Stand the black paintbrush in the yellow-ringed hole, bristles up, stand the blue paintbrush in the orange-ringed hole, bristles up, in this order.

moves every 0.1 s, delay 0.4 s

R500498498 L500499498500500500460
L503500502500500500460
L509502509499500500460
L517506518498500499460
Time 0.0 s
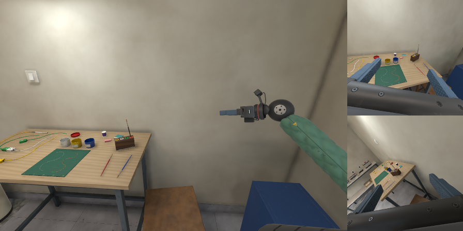C521 R561564422420526554560530574110e662618303 L341560351541517590589513457110e341636212

L525510526497499499460
L531513533496499499500
L532513535496499500500e511503531
L532513534497499500500
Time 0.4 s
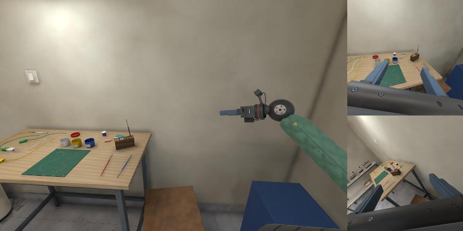C521 R561564422420526554560530574110e662618303 L346562357541519589589511457048e341636215

L532513534497499499500
L533514535496499499500
L533514535496499499500
L533513535496499499500
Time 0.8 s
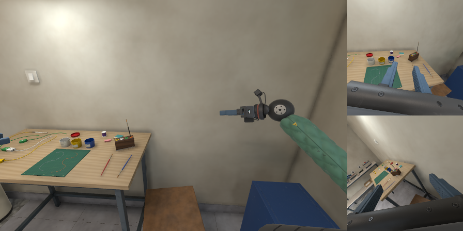C522 R561564422420526554560530574110e662618302 L359568371540523589590508457036e345637227

L533513535496499499500e517500535
L532513535496499500500e519500535
L532513534496499500500e519498534
L533513535496499499500e520497534
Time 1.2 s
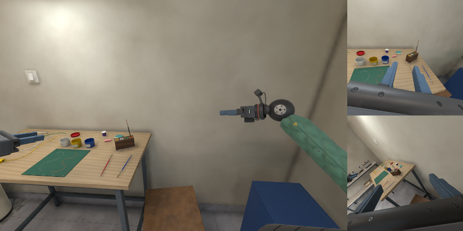C522 R561564422420526554560530574110e662618302 L374575387539528587591504458036e351636240

L533513535496499499500e521497534
L533513536496499499500e523496534
L532513535496499499500e523495533
L533513535496499499500e524494533
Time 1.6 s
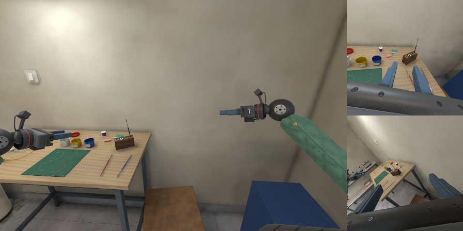C522 R561564421420526554560530574110e662618302 L390582405539534586591500459036e358636254

L532513535496499499500e525493533
L532513534496499500500e526492532
L533513535496499500500
L531512533497499499500
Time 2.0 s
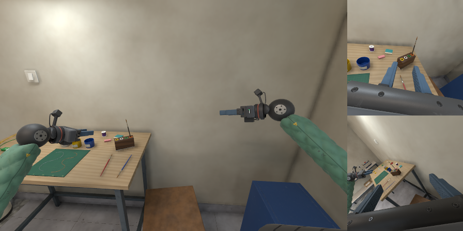C522 R561564421420526554560530574110e662618302 L403588420538538584592496460036e368633268

L531512533497499499500
L526510527497499500500
L518506518498499500500
L509503509
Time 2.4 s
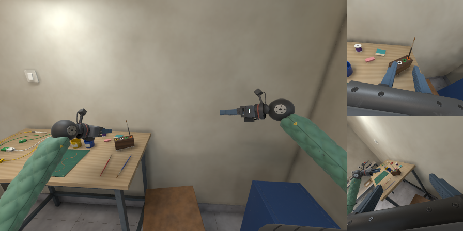C522 R561564421420526554560530574110e661618302 L419595438538543582592493461036e378630280

L503500502
hold
hold
hold
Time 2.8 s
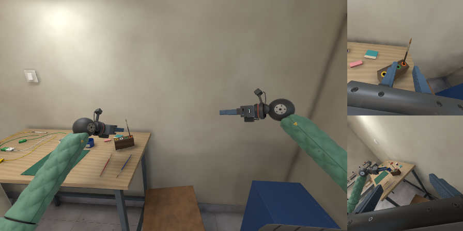C522 R561564421420526554560530574110e661617301 L426599445537546581592491462036e385626287

L500498499
hold
L499496498
hold
L500497498
hold
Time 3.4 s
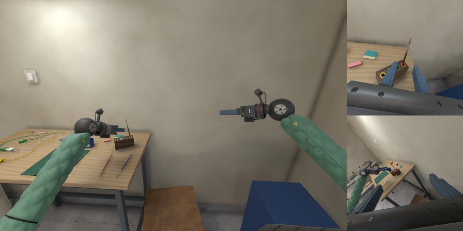C522 R561564421420526554560530574110e661617302 L426599445537546581592492462036e385626288

hold
L503501504
L506505511
L510509519e520494516
L511512524e524492519
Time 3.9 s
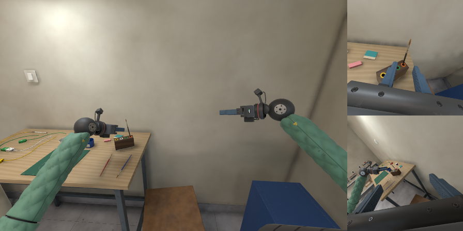C522 R561564421420526554560530574110e661618302 L426598445537546581592492462036e385626288

L512511524500500500500
L509509519
L507507515500500500500
L506505511
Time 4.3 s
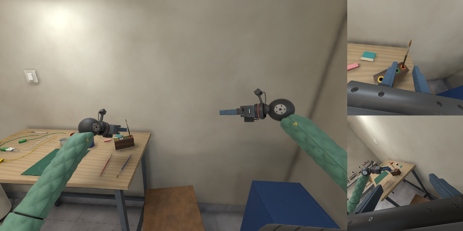C522 R561564421420526554560530574110e661618302 L429602452538546581592491462036e392624293

L503501505
hold
hold
hold
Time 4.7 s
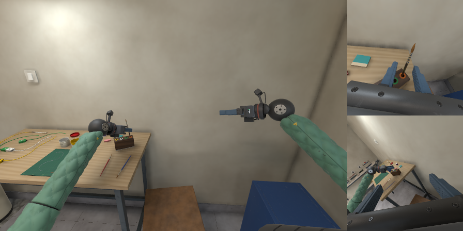C522 R561564421420526554560530574110e661618301 L433607461538546580592491462036e397621297

L501498499500500500464
hold
hold
hold
hold
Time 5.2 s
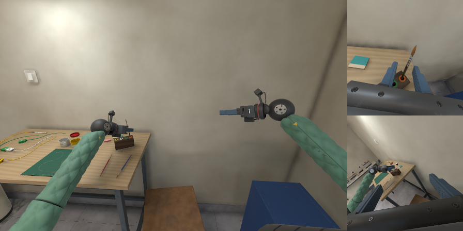C522 R561564421420526554560530574110e661618301 L433607462538546580592491462036e397621298

hold
L500497498
L500490498500500501500
L501482499500500502500
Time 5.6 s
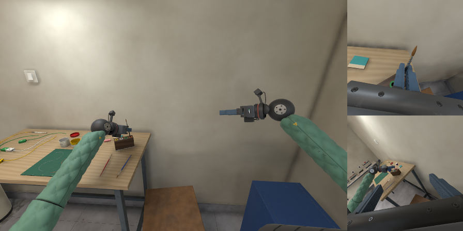C522 R561564421420526554560530574110e661618301 L433607462538546580592491462004e397621298

L502475499499500503500
L503471499498500504500
L503469499498500505500
L500471498498500505500e503478511
L487474493499500504500
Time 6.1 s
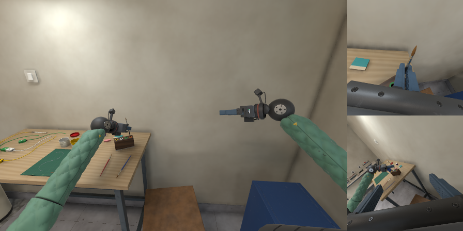C522 R561564421420526554560530574110e661618301 L434601462536548580592493462004e396617299

L473481487
L461488482500500501500
L460497481
R500498499 L472506486
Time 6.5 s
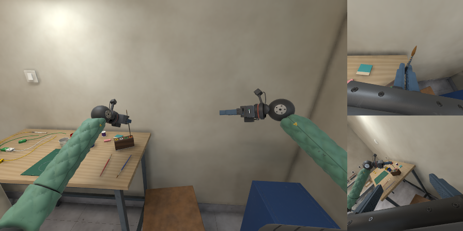C522 R560564421420526554560530574110e661618301 L432589461533552579593499462004e394608302

L486509493
L496506497
hold
R500498498
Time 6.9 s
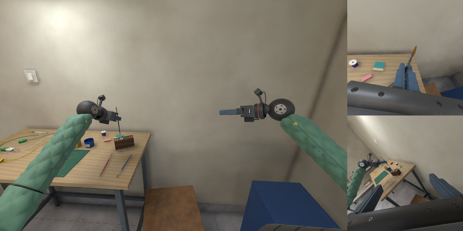C522 R561564421420526554560530574110e662618302 L418587455532553579593500462004e384610296

L499498498
hold
hold
hold
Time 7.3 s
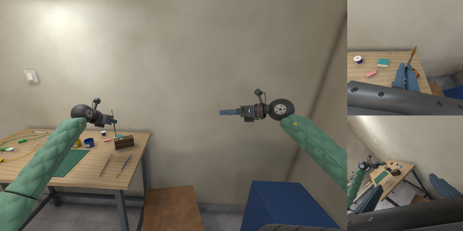C522 R561564421420526554560530574110e661618302 L416590454532553579593500462004e383611295

R500498498
hold
hold
L500498498
hold
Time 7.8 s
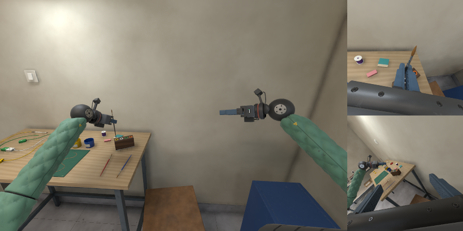C522 R561564421420526554560530574110e661618302 L416590454532553579593500462004e384611295

L500501498
L500504499e508504502
L500507499
L500509499
L500511498
L500514498
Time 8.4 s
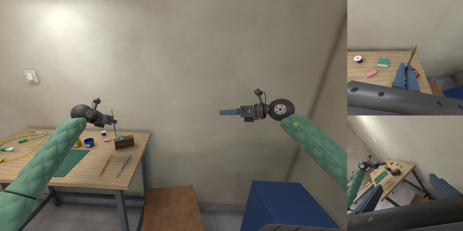C522 R561564421420526554560530574110e661618302 L416591454532553579593500462004e384612295

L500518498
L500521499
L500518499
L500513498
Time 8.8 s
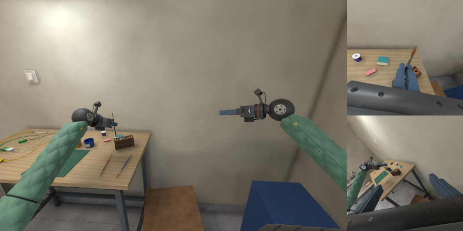C522 R561564421420526554560530574110e661618302 L416596454532553579593500462004e385615294

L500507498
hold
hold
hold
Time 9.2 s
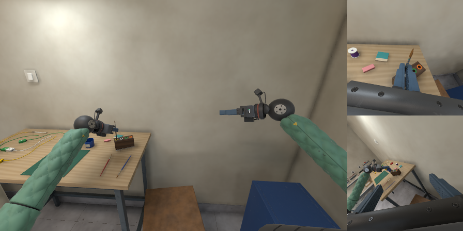C522 R561564421420526554560530574110e661618301 L416605454532553579593500462004e385619292

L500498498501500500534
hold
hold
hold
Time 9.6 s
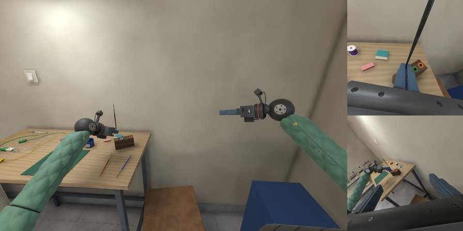C522 R561564421420526554560530574110e661618302 L416607454532553579593500462002e386620292

L500498499
hold
L500497497
L497496491
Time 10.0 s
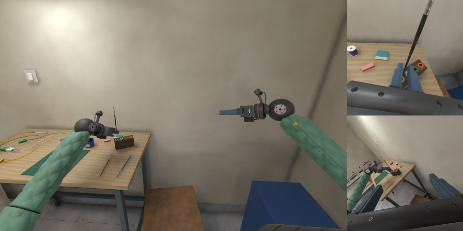C522 R561564421420526554560530574110e661618302 L416607454532552579593500462033e385620292

L494494484
L492492476499500500500e492508490
L494492470499499500500
L503499464498497500500
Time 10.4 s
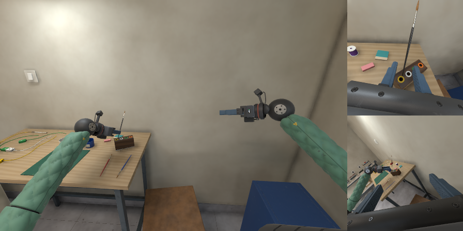C522 R561564421420526554560530574110e661618301 L416607453532552579593500462036e384621291

L515507461497495501500
L522512462496494501500
L526516462495493501500e505523485
R500498499 L527517462495493501500e508523487
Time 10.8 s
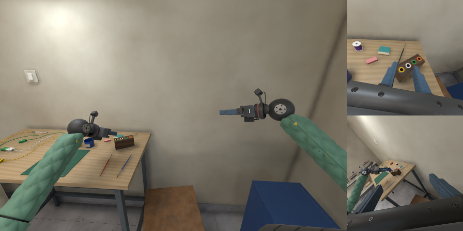C522 R561564421420526554560530574110e661618302 L414604442531553579593500464036e379627283

L527517463495493501500e508521488
L526517463495493501500e508519489
L524515466495494501500e508517491
L518510474496495501500
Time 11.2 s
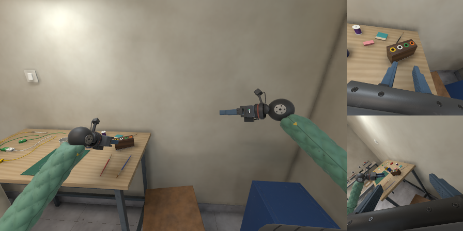C522 R561564421420526554560530574110e661618302 L423611426522558578596499473036e378637274

L513507482497497501500
L507503491
hold
hold
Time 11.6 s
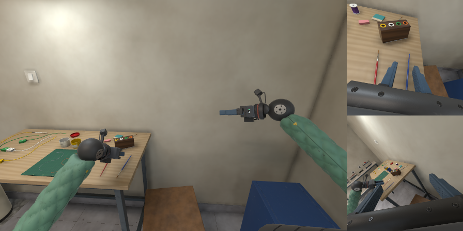C522 R561564421420526554560530574110e661618302 L434618411513564576599499483036e380645269

hold
L500505501
L501514504
L501522507500499500500
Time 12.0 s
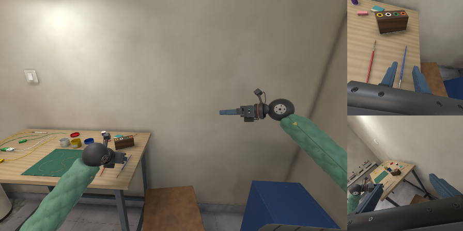C522 R561564421420526554560530574110e661617302 L436620408511566575599500485036e381645269

L501525508
L501520505
L500512501
L499505499
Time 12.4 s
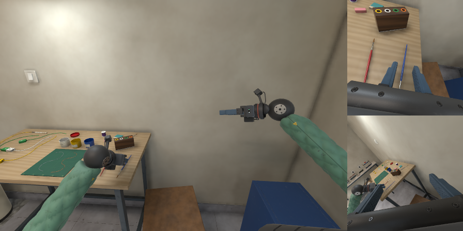C522 R561564421420526554560530574110e661617302 L436626410511566575599500485036e382647268

hold
hold
L500499498500500500464
hold
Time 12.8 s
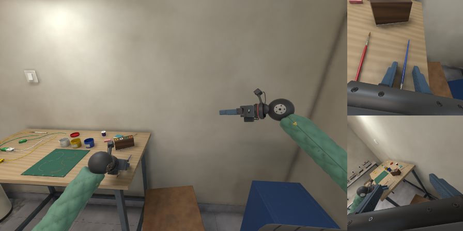C522 R561564421420526554560530574110e661617302 L437633412511566575599500486036e384650266

hold
hold
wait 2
L500497500
L500490500
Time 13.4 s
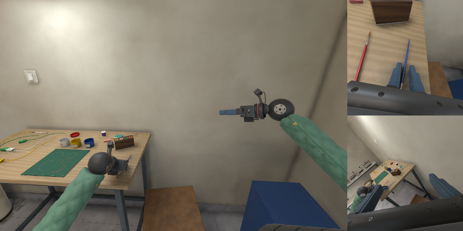C522 R561564421420526554560530574110e661618302 L436633412511565575599500486005e383650266

L500480500500501501500
L500471504500507507500
L500466510499514514500
L500469514498519520500e485455528
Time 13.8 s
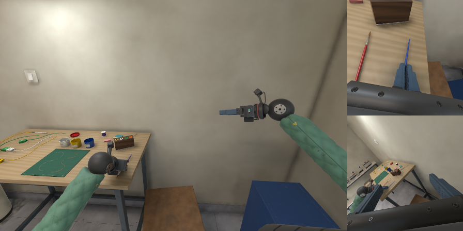C522 R561564421420526554560530574110e661617302 L436631412511566575599500486004e383649267

L500473516499522523500
L500476517499523523500
L499476517498524524500
R500498498 L499477517498524524500
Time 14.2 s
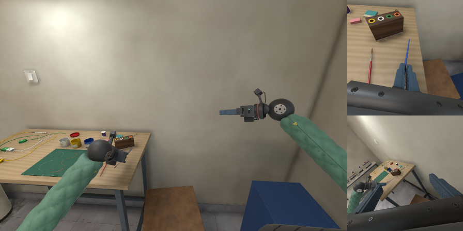C522 R561564421420526554560530574110e661618302 L437619416511569571593519467004e377634276

L499478517499524524500
L500479517499524524500
L499480517498524524500
L499481517498524524500e510461521
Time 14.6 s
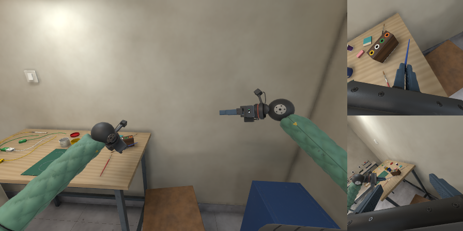C522 R561564421420526554560530574110e661618302 L436610424510575566563547438004e371612286

L498483517499523524500
L499484518499523524500
L498483518499524524500
L499485518499524525500
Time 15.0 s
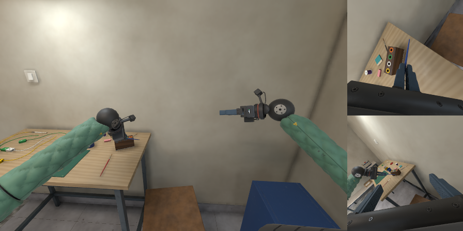C522 R561564421420526554560530574110e661618302 L436602433505579561515560421004e372592294

L498487517499523524500
L498487518498523524500
L498488518498524524500
L498489518499524525500
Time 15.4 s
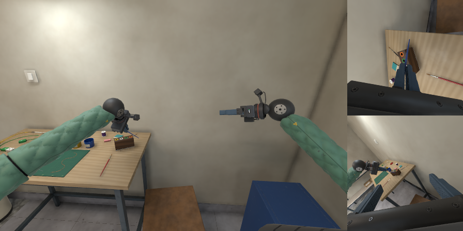C522 R561564421420526554560530574110e661618302 L435595442495580559459553426004e376576300

L499490518499523524500
L499489518499523523500e524487514
L499491516499521522500e522490511
L499500510500515516500
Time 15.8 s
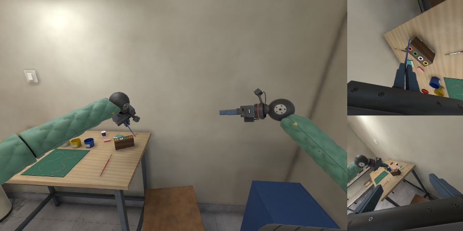C522 R561564421420526554560530574110e661618301 L435592450488579560423531444004e382563305

L500508505500509509500
L499505502
hold
hold
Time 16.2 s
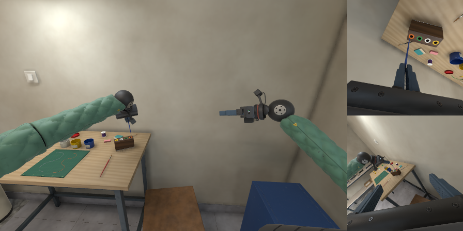C522 R560565421420526554560530574110e661618301 L434590457483576563405503470004e388558309

hold
L500498498
hold
hold
hold
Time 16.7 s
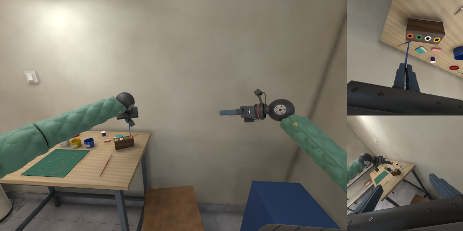C522 R560564421420526554560530574110e661618301 L434592458482575564404500473004e388558309

L500502497
L500506497501500501500
L500508498
L500509499
L500513499
L500518498
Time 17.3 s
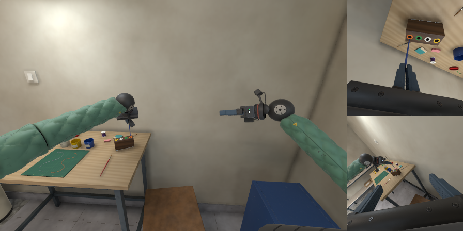C522 R560564421420526554560530574110e661618301 L434594458482575564404500473004e388559308

L500520498
L499519498
L500515499
L500510498
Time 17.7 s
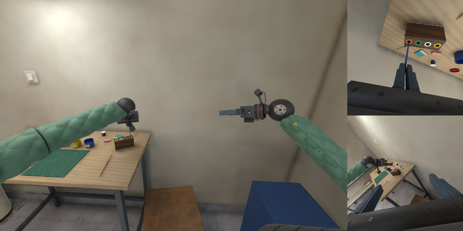C522 R560564421420526554560530574110e661618301 L434601458482574564404500473004e388562308

L500504498
hold
hold
L500498498500500500531
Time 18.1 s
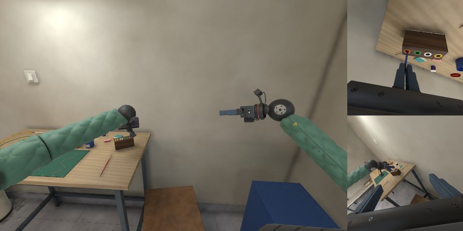C522 R561564421420526554560530574110e661618301 L434608458482574564404500473004e388566308

hold
L500498499
hold
L501497497
L502494492
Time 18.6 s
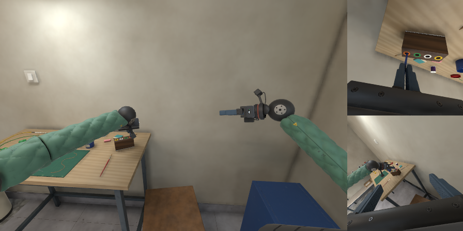C522 R560564421420526554560530574110e661618301 L434609458482574564404500473014e388566308

L503491485
L505487477
L507484471e488499494
L509481467
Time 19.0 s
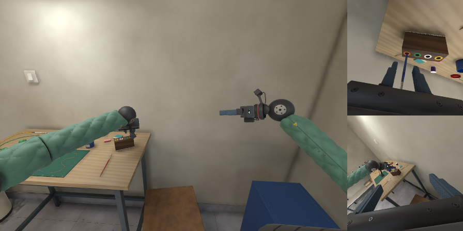C522 R560564421420526554560530574110e661618301 L435608457482574564404500473035e387565308

L509479465
L510476463
L510479464
L507482472
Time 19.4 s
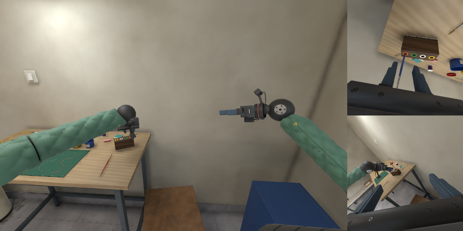C522 R561563421420526554560530574110e661617302 L437602447482574564404500473035e379562303

L505487482
L502494490
L501498496
hold
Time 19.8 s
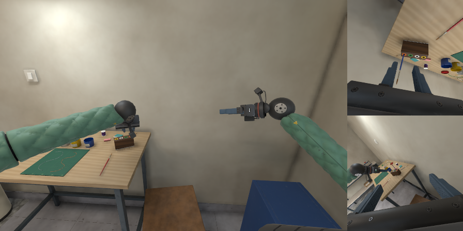C522 R561563421420526554560530574110e661617302 L441593432482574565404500473035e371556298

hold
L498502507502501501500
L496507517504502502500
L494513528506503503500
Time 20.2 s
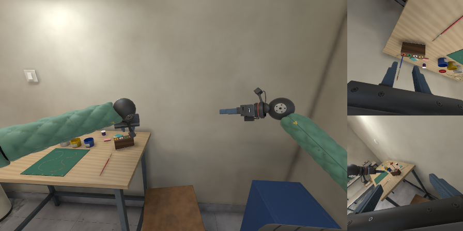C522 R561563421420526554560530574110e661617302 L442591429482574564404500473035e370555297

L491517537508504504500
L490519540509504505500
L490518539509504505500
L492515533507503504500
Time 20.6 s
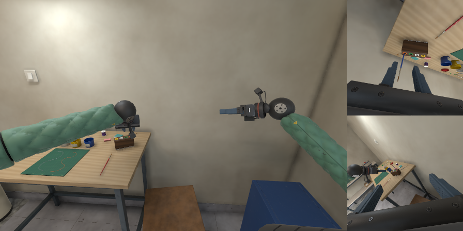C522 R561563421420526554560530574110e661617302 L440594437482571568403498476035e373557299

L494510525504501502500
L495507519
L496506514
L498502507
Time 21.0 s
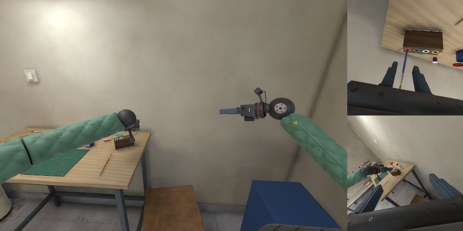C522 R561563421420526554560530574110e661617302 L436603454481561577402494481035e380563304

hold
hold
hold
R500498498500500500460 L499498499501500500464
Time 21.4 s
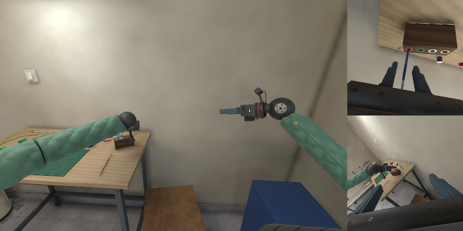C522 R561563421420526554560530574110e661617302 L435606461481560578402494481035e385565307

R500498499500500500460
R500498499500500500460 L500498498
R500498498500500500460
R500498498501500500460
R500498498501500500460
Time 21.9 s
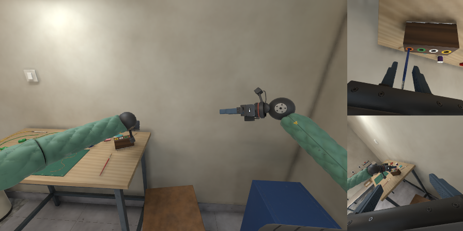C522 R561563421420526554560530574091e661617302 L435606461481559578402494481019e384565307

R500498499500500500500
hold
R498499499 L500497499
R492503501501498502500 L500490499499500499500e508504504
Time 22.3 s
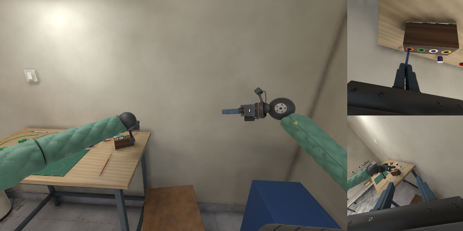C522 R561563421420526554560530575030e661617302 L435606461481559578402494481004e384565307

R485507505502496504500 L499480499499500498500e507498504
R474513511503493506500 L498474499499500498500
R465519516503490508500 L498469499498500498500
R461522518504489509500 L498468500498500497500
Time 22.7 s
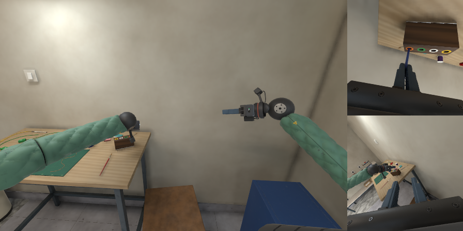C522 R558564422418524552558530576030e661618303 L435604461482560578402495481004e385565307

R460522519504488510500 L497468498498501497500
R459522518505488509500 L489472488499502498500
R458521517505489508500 L478478476499503498500
R456520516505488506500 L469487466499504498500e464503476
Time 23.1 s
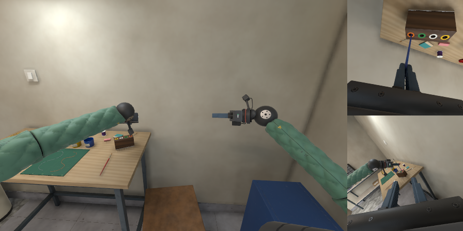C522 R545572428410513542544532584030e655624311 L434593462483563576402498481004e385559307

R455520515507487504500 L464494460500504499500e459506471
R454519514508487501500 L463499459500504500500e460508469
R455516513509488498500 L466499460500505500500
R454513511511488495500 L465499459500505500500
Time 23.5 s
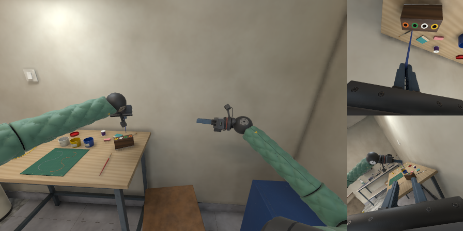C522 R524584438403498522521529593030e642633325 L423583451489564576401500485004e373555299

R452511508512488492500 L464499458500505500500
R454509506513489489500 L464499458499505500500
R458507505513490487500 L465500460499505500500
R463504504512491487500e481467538 L469499463500504500500
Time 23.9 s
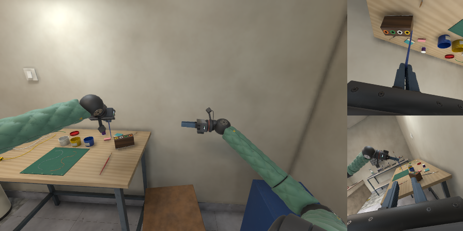C522 R503591444400500503503514599030e628635343 L408583433494564577400500492004e353555281

R465503503512492487500e481466536 L470499465500504500500
R468503502512493488500e471483531 L475499471500503500500
R466504503513492487500e457501529 L480499478500502500500e489510481
R468503503511493489500e457502526 L489499486500502499500e495508491
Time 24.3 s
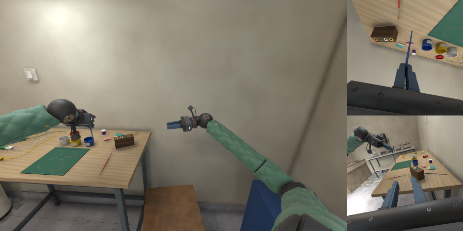C522 R487594446402517490490498599030e620623361 L395583419498564577400500498004e339556263

R476502503508495492500e469498520 L495500493e499505499
R487499501505497495500e480497513
R495498499503499497500e487500507
R500498498501500499500 L501497498
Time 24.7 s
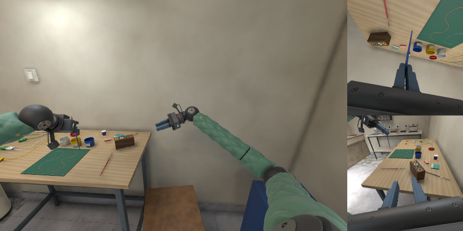C522 R471598449409538483475482595030e607620373 L387584409502564577400501502004e333559252

hold
R500498498
L500499499
R500498499
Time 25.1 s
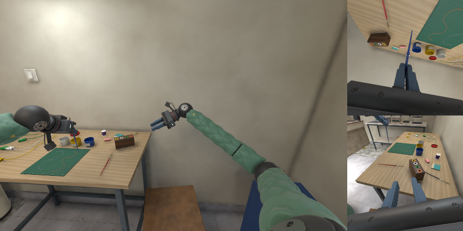C522 R469598449411542483472480594030e603618376 L387584409502564577400500502004e332559252

R500497498 L500499499
R501496497
hold
hold
L500498499
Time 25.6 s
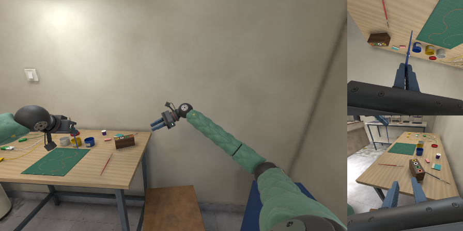C522 R469598449411542483473480594030e603618375 L387584409502564577400501502004e333559252

hold
R497499499501499499500
R491499500504498497500
R481500501507496493500
R472501503510493490500
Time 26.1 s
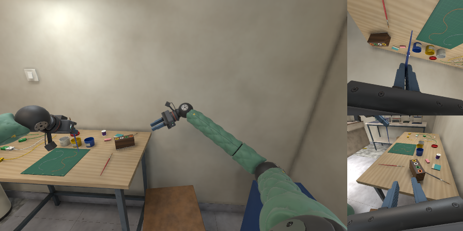C522 R469597448411542483473480594030e604618375 L387584409502564577400501502004e333559252

R466501504512492488500
R463502505513491487500 L500499498
R464502506513491486500
R466502507513491486500
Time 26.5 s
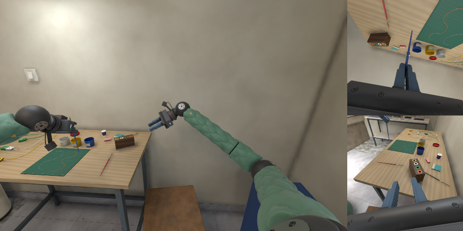C522 R463598449415550482466475591030e595615381 L387584409502564577400500502004e333559252

R468503509513492486500
R472506512511492486500
R478509516509492485500 L501498499
R484512520508493484500
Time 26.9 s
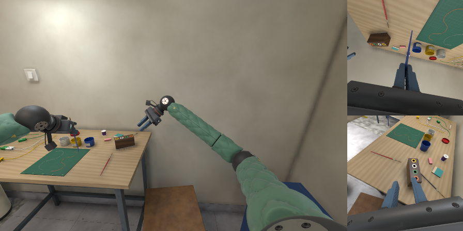C522 R447600452430569482448468579030e575609391 L387585409502564577400501502004e333559252

R488513523508493484500
R491514524507493484500
R492515524506494483500
R492514524506494483500 L500498498
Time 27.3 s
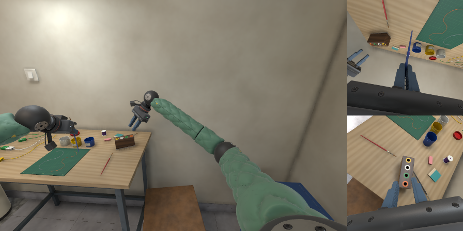C522 R436604459449585486431470566030e557601397 L387584409502564577400501502004e333559252

R492514524506494484500
R493513524506494485500 L500498498
R495511520505495487500
R496507514504497490500
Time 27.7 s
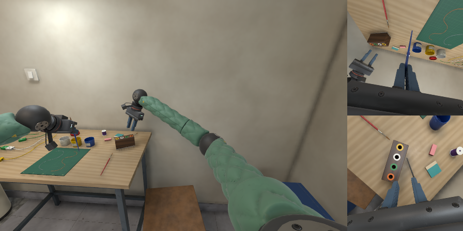C522 R432612470473596490419484556030e539591400 L388584409502564577400501502004e333559252

R498503508503498494500
R500500502
hold
L501498499
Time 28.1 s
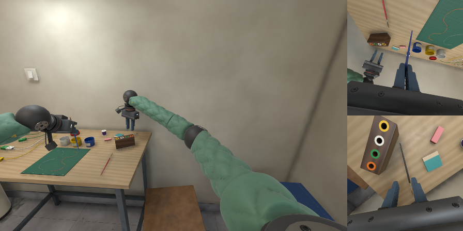C522 R429618480495600495412498548030e524584400 L388584409502564577400501502004e334558252

hold
hold
R500508498500500500506
R500518498 L500498498
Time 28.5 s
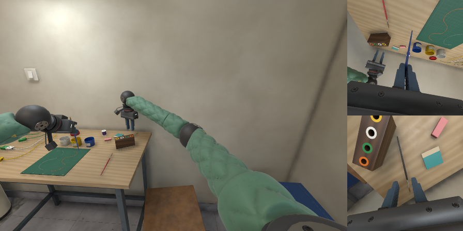C522 R428618482498600497412500547030e523583399 L388584409502564577400500502004e334558252

R500526499500501500500
R499529499
R499522498e484514494
R500513498
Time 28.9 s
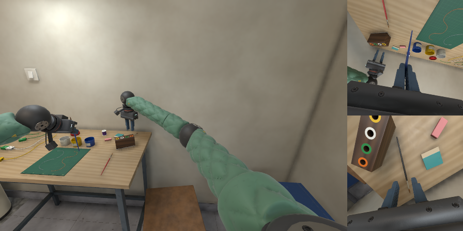C522 R428621482499600497412500547036e523585399 L388584409502564577400501502004e334558252

R500505498
hold
hold
L500499499
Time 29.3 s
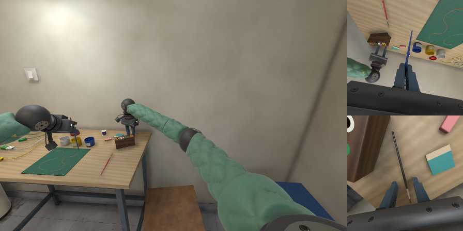C522 R428632482499600497412500548036e523590398 L388584409502564577400501502004e334558252

hold
hold
hold
hold
hold
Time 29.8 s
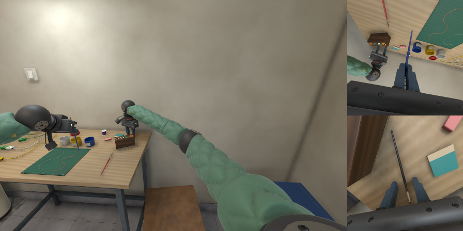C522 R428633482499600497412500548036e523590398 L388584409502564577400501502004e334558252

R500498498500500500464
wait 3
R500498498
hold
R500493498
R500485498
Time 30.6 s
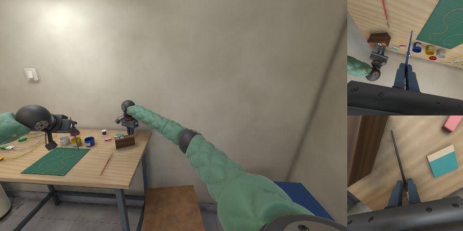C522 R428633482499600497412500548005e523590398 L388584409502564577400501502004e334558252

R500473499
R500464499
R498459497501498501500
R495458496503494503500
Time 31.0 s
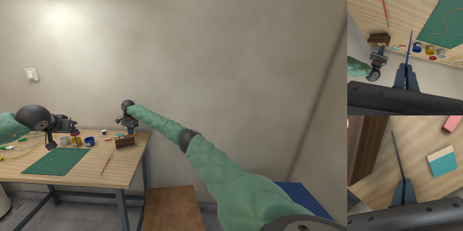C522 R428631482499600497412500548004e523589398 L388584409502564577400501502004e334558252

R491465495506489507500
R487475493508483510500
R485484492509480511500
R483486492510480512500
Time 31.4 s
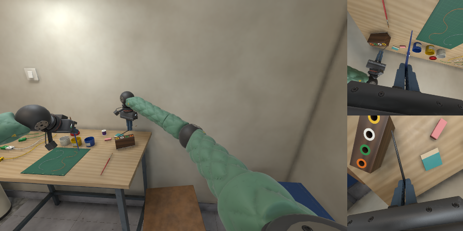C522 R427615482497600499410497544004e523582400 L388584409502564577400501502004e334558252

R484486492510480512500
R484486490511480512500e506514498
R484485490511480512500
R485486490511480512500
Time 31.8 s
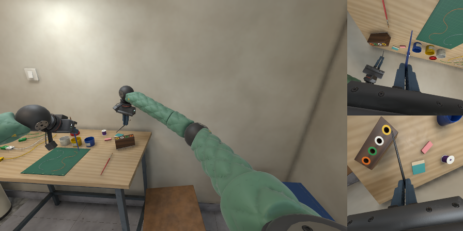C522 R419606479477597510404476512004e531583401 L388584409502564577400501502004e334558252

R486485489512481512500
R488486488513482512500
R490485488514483512500
R491486487516484512500
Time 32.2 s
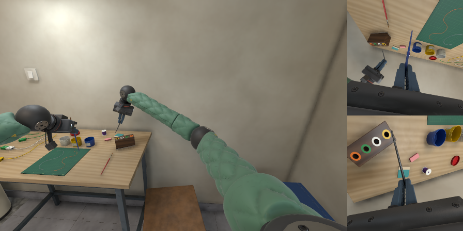C522 R413601475459590516410461481004e538588400 L388584409502564577400501502004e334558252

R493487487517486511500
R495487486517487511500
R498487485518489511500
R500488485519491511500
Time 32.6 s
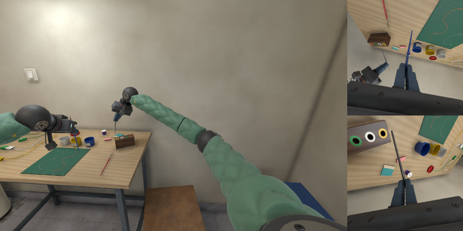C522 R408596471439577521426455450004e546593399 L388584409502564577400501502004e333558252

R502489485519493511500
R504490485519494511500
R506490485519496511500e519522490
R507490485519498511500e517521490
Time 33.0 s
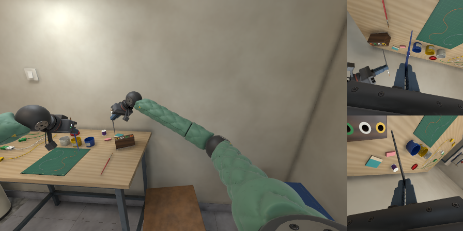C522 R407591465424559528443462427004e557599397 L387584409502564577400501502004e333558252

R509492485519500511500e519520489
R510492485518501510500e516521489
R511493484518501510500e513525487
R511493485518501510500e510529485
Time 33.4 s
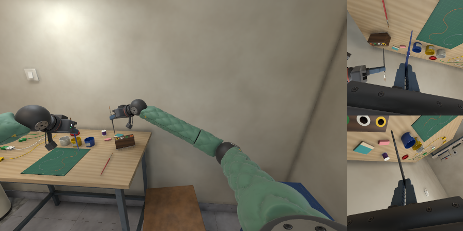C522 R410587459414536537454477414004e568606393 L387584409502564577400501502004e333559252

R509498488515501508500
R505507492509500505500
R502510495504500503500
hold
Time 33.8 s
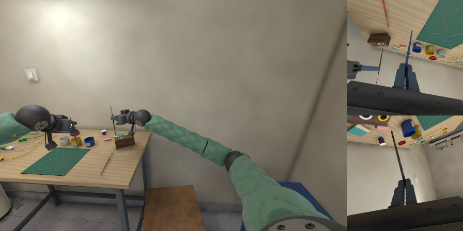C522 R415584452411509545455496411004e576616388 L387584409502564577400501502004e333559252

hold
hold
hold
R500503499501500500500
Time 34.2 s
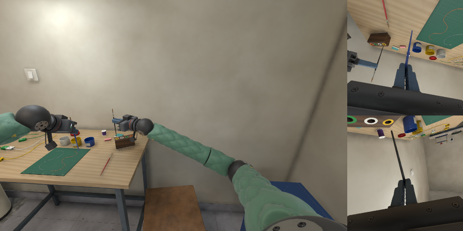C522 R416587451411503545455500411004e578623384 L387584409502564577400501502004e333559252

R500507500
R500508500
R500509499
R500513498
R500517498
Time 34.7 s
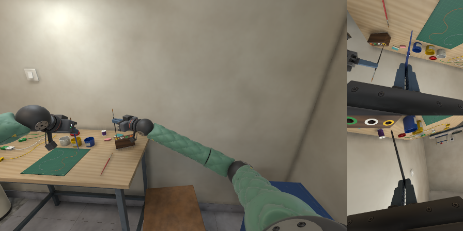C522 R416589451411503545455500411004e578623383 L387584409502564577400501502004e333559252

R500519498
R500520499
R500516499
R500511498
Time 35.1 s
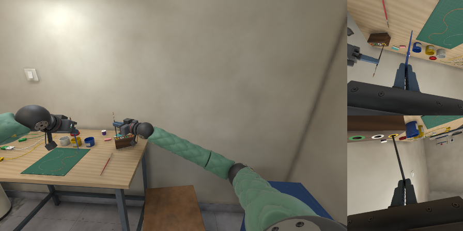C522 R416594451411503545455500411004e578626382 L387584409502564577400501502004e333559252

R500504498
hold
hold
R500498499501500500531
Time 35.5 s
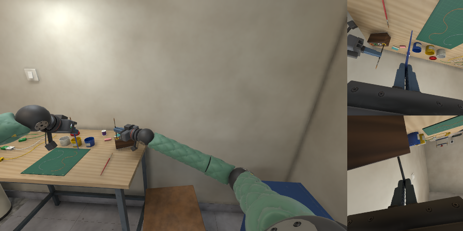C522 R416603451411503545455500411004e579630379 L387584409502564577400501502004e333559252

hold
R500498498
hold
hold
hold
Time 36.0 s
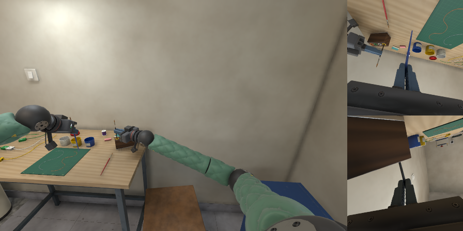C522 R416604452411503546454501411004e579630379 L387584409502564577400501502004e333559252

R501498498 L501498499
R507497495 L508498504500499500500
R516496491 L516498510500498501500
R529496487499500499500 L523499516500497501500
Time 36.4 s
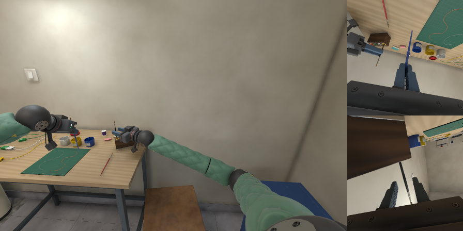C522 R416604451411503546454501411035e579630379 L387584409502564577400501502004e333559252

R538494484498500498500 L528498520500496500500
R544495486497500495500 L529498521500495500500
R548496488497500492500 L530498521501495500500
R550497490496500491500 L529498521501496500500
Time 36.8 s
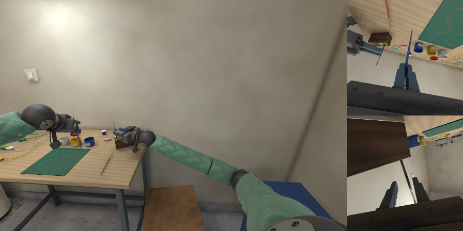C522 R421603449411503546454501411035e587629377 L392584413500564576400500500004e337558259

R550497491495500490500 L529498521501496500500
R551497492495500490500 L528498521500496500500
R552497491495499490500 L529499521500496500500
R552497491495499490500 L529499521501495500500
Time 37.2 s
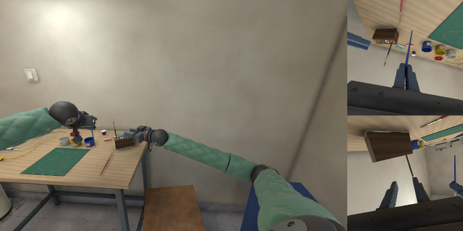C522 R443602443412515546454501411035e609613375 L406584424495564576400500493004e346557272

R552496492494500490500 L528499522501495501500
R551497491495500490500 L525499525500495500500
R546497491496500491500 L522499527500494500500
R535497493496500493500 L519500529501494500500
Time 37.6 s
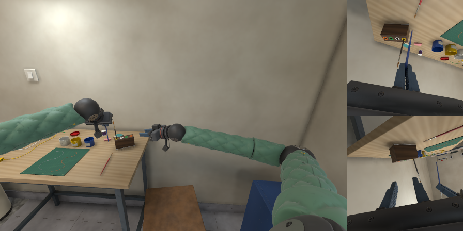C522 R463602440415529544454501411035e630582370 L417585433491564576401500487004e357556285

R523498495497500495500 L516500530501494500500e543507532
R512498497 L513501533500493500500
L509502532500493500500
L505506523501495500500
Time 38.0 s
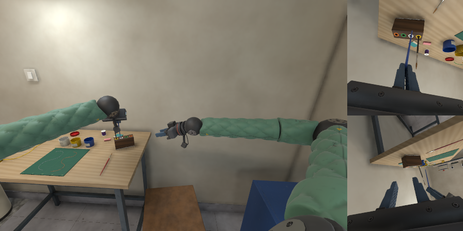C522 R484601437420543542454500411035e642556361 L428585445484564575402500479004e371555297

L503510512501497501500
L500507503
hold
hold
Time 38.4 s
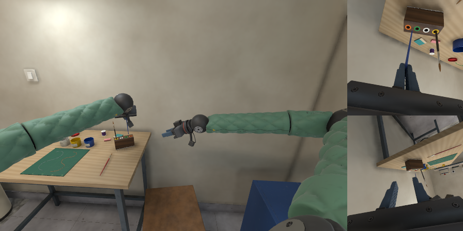C522 R488601437421547541454500411035e643552359 L433587459477565573405500469004e387556307

hold
R500499498 L501498499
hold
hold
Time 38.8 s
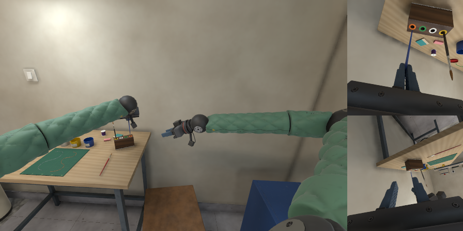C522 R488601437421547541454500411035e643552359 L433590462475564573405500468004e389557308

L499497498
R499499498
hold
hold
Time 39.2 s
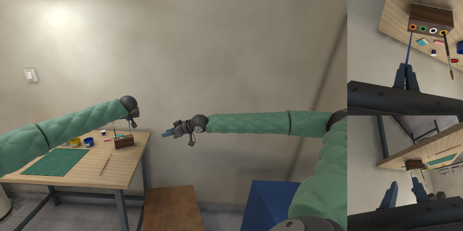C522 R488601436421547541454500411035e643552358 L433590462475564573405500468004e389557308

L500498498
L500500498
L500504498501500499500
L500507498
L500509498
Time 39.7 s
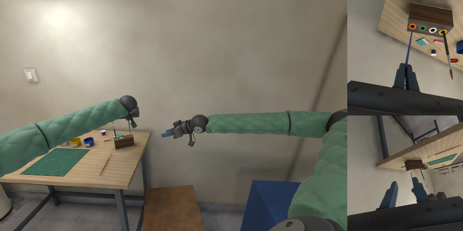C522 R488601437421547541454500411035e643552359 L433590462475564573405500468004e389557308

L501511498
L501515498
L500519499
L500521499
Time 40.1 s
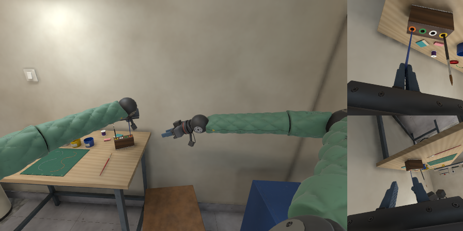C522 R488601437421547541454500411035e643552359 L433594462475564573405501468004e388559308

L500518498
L500512498
L500507498
hold
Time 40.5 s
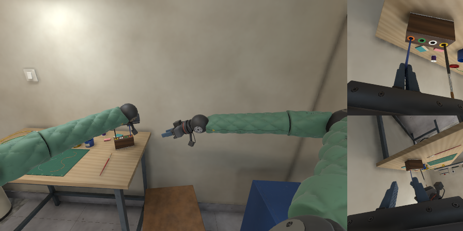C522 R488601437421547541454500411035e643552359 L433602462475564573405501468004e388563308

hold
hold
L500498498500500500532
Le508508503
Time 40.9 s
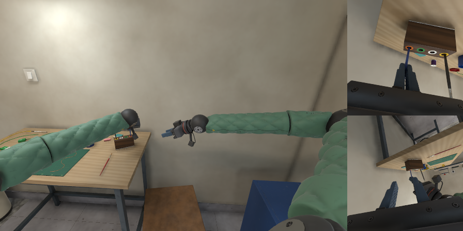C522 R488601437421547541454500411035e643552359 L434606462475564573405501468004e388565308

hold
hold
hold
hold
L501496495
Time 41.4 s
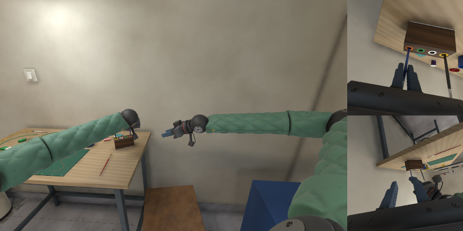C522 R488601437421547541454500411035e643552359 L434606461476564573405501468031e388566308

L503494489
L505491481
L508488474
L510483469
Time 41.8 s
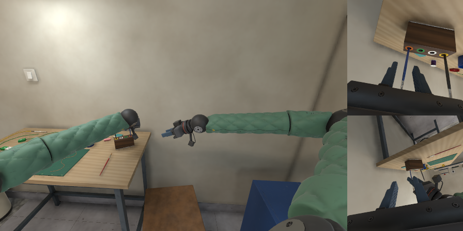C522 R488601437421547541454500411035e643552359 L434606461476564573405501468036e388566308

L512480466
L512477464e488494492
L513475464e489495493
Re497508504 L511478469e492494495
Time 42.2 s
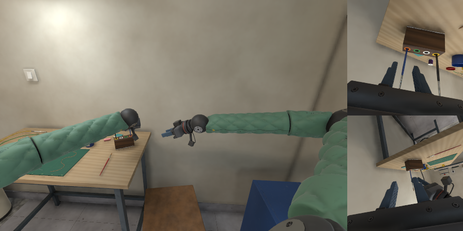C522 R488601437421547541454500411035e643552359 L437601451475563573405501468036e381563304

L507485478
R500499498 L504491487
hold
hold
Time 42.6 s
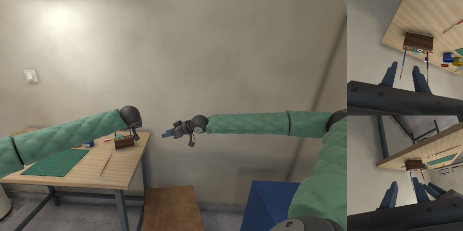C522 R488602437421547541454500411035e643552359 L442592436476563573405501468036e374559299

L500498498
L500498498
hold
hold
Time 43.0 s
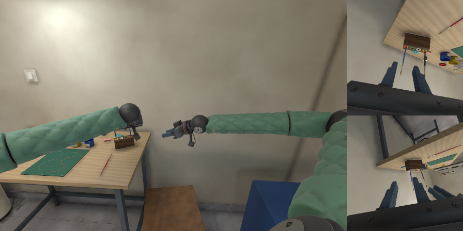C522 R488602437421547541454500411035e643552359 L443590434475564573405501468036e372557298

hold
hold
hold
hold
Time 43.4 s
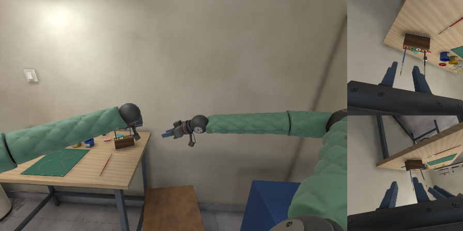C522 R488601437421547541454500411035e643552359 L443590433475564573405501468036e372557298

hold
hold
hold
hold
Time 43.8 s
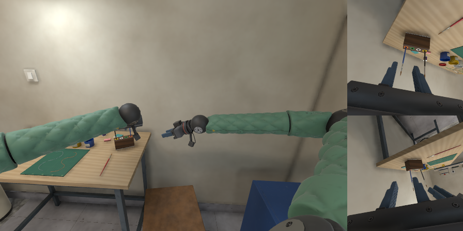C522 R488601437421547541454500411035e643552359 L443590433475564573405501468036e372557298

done
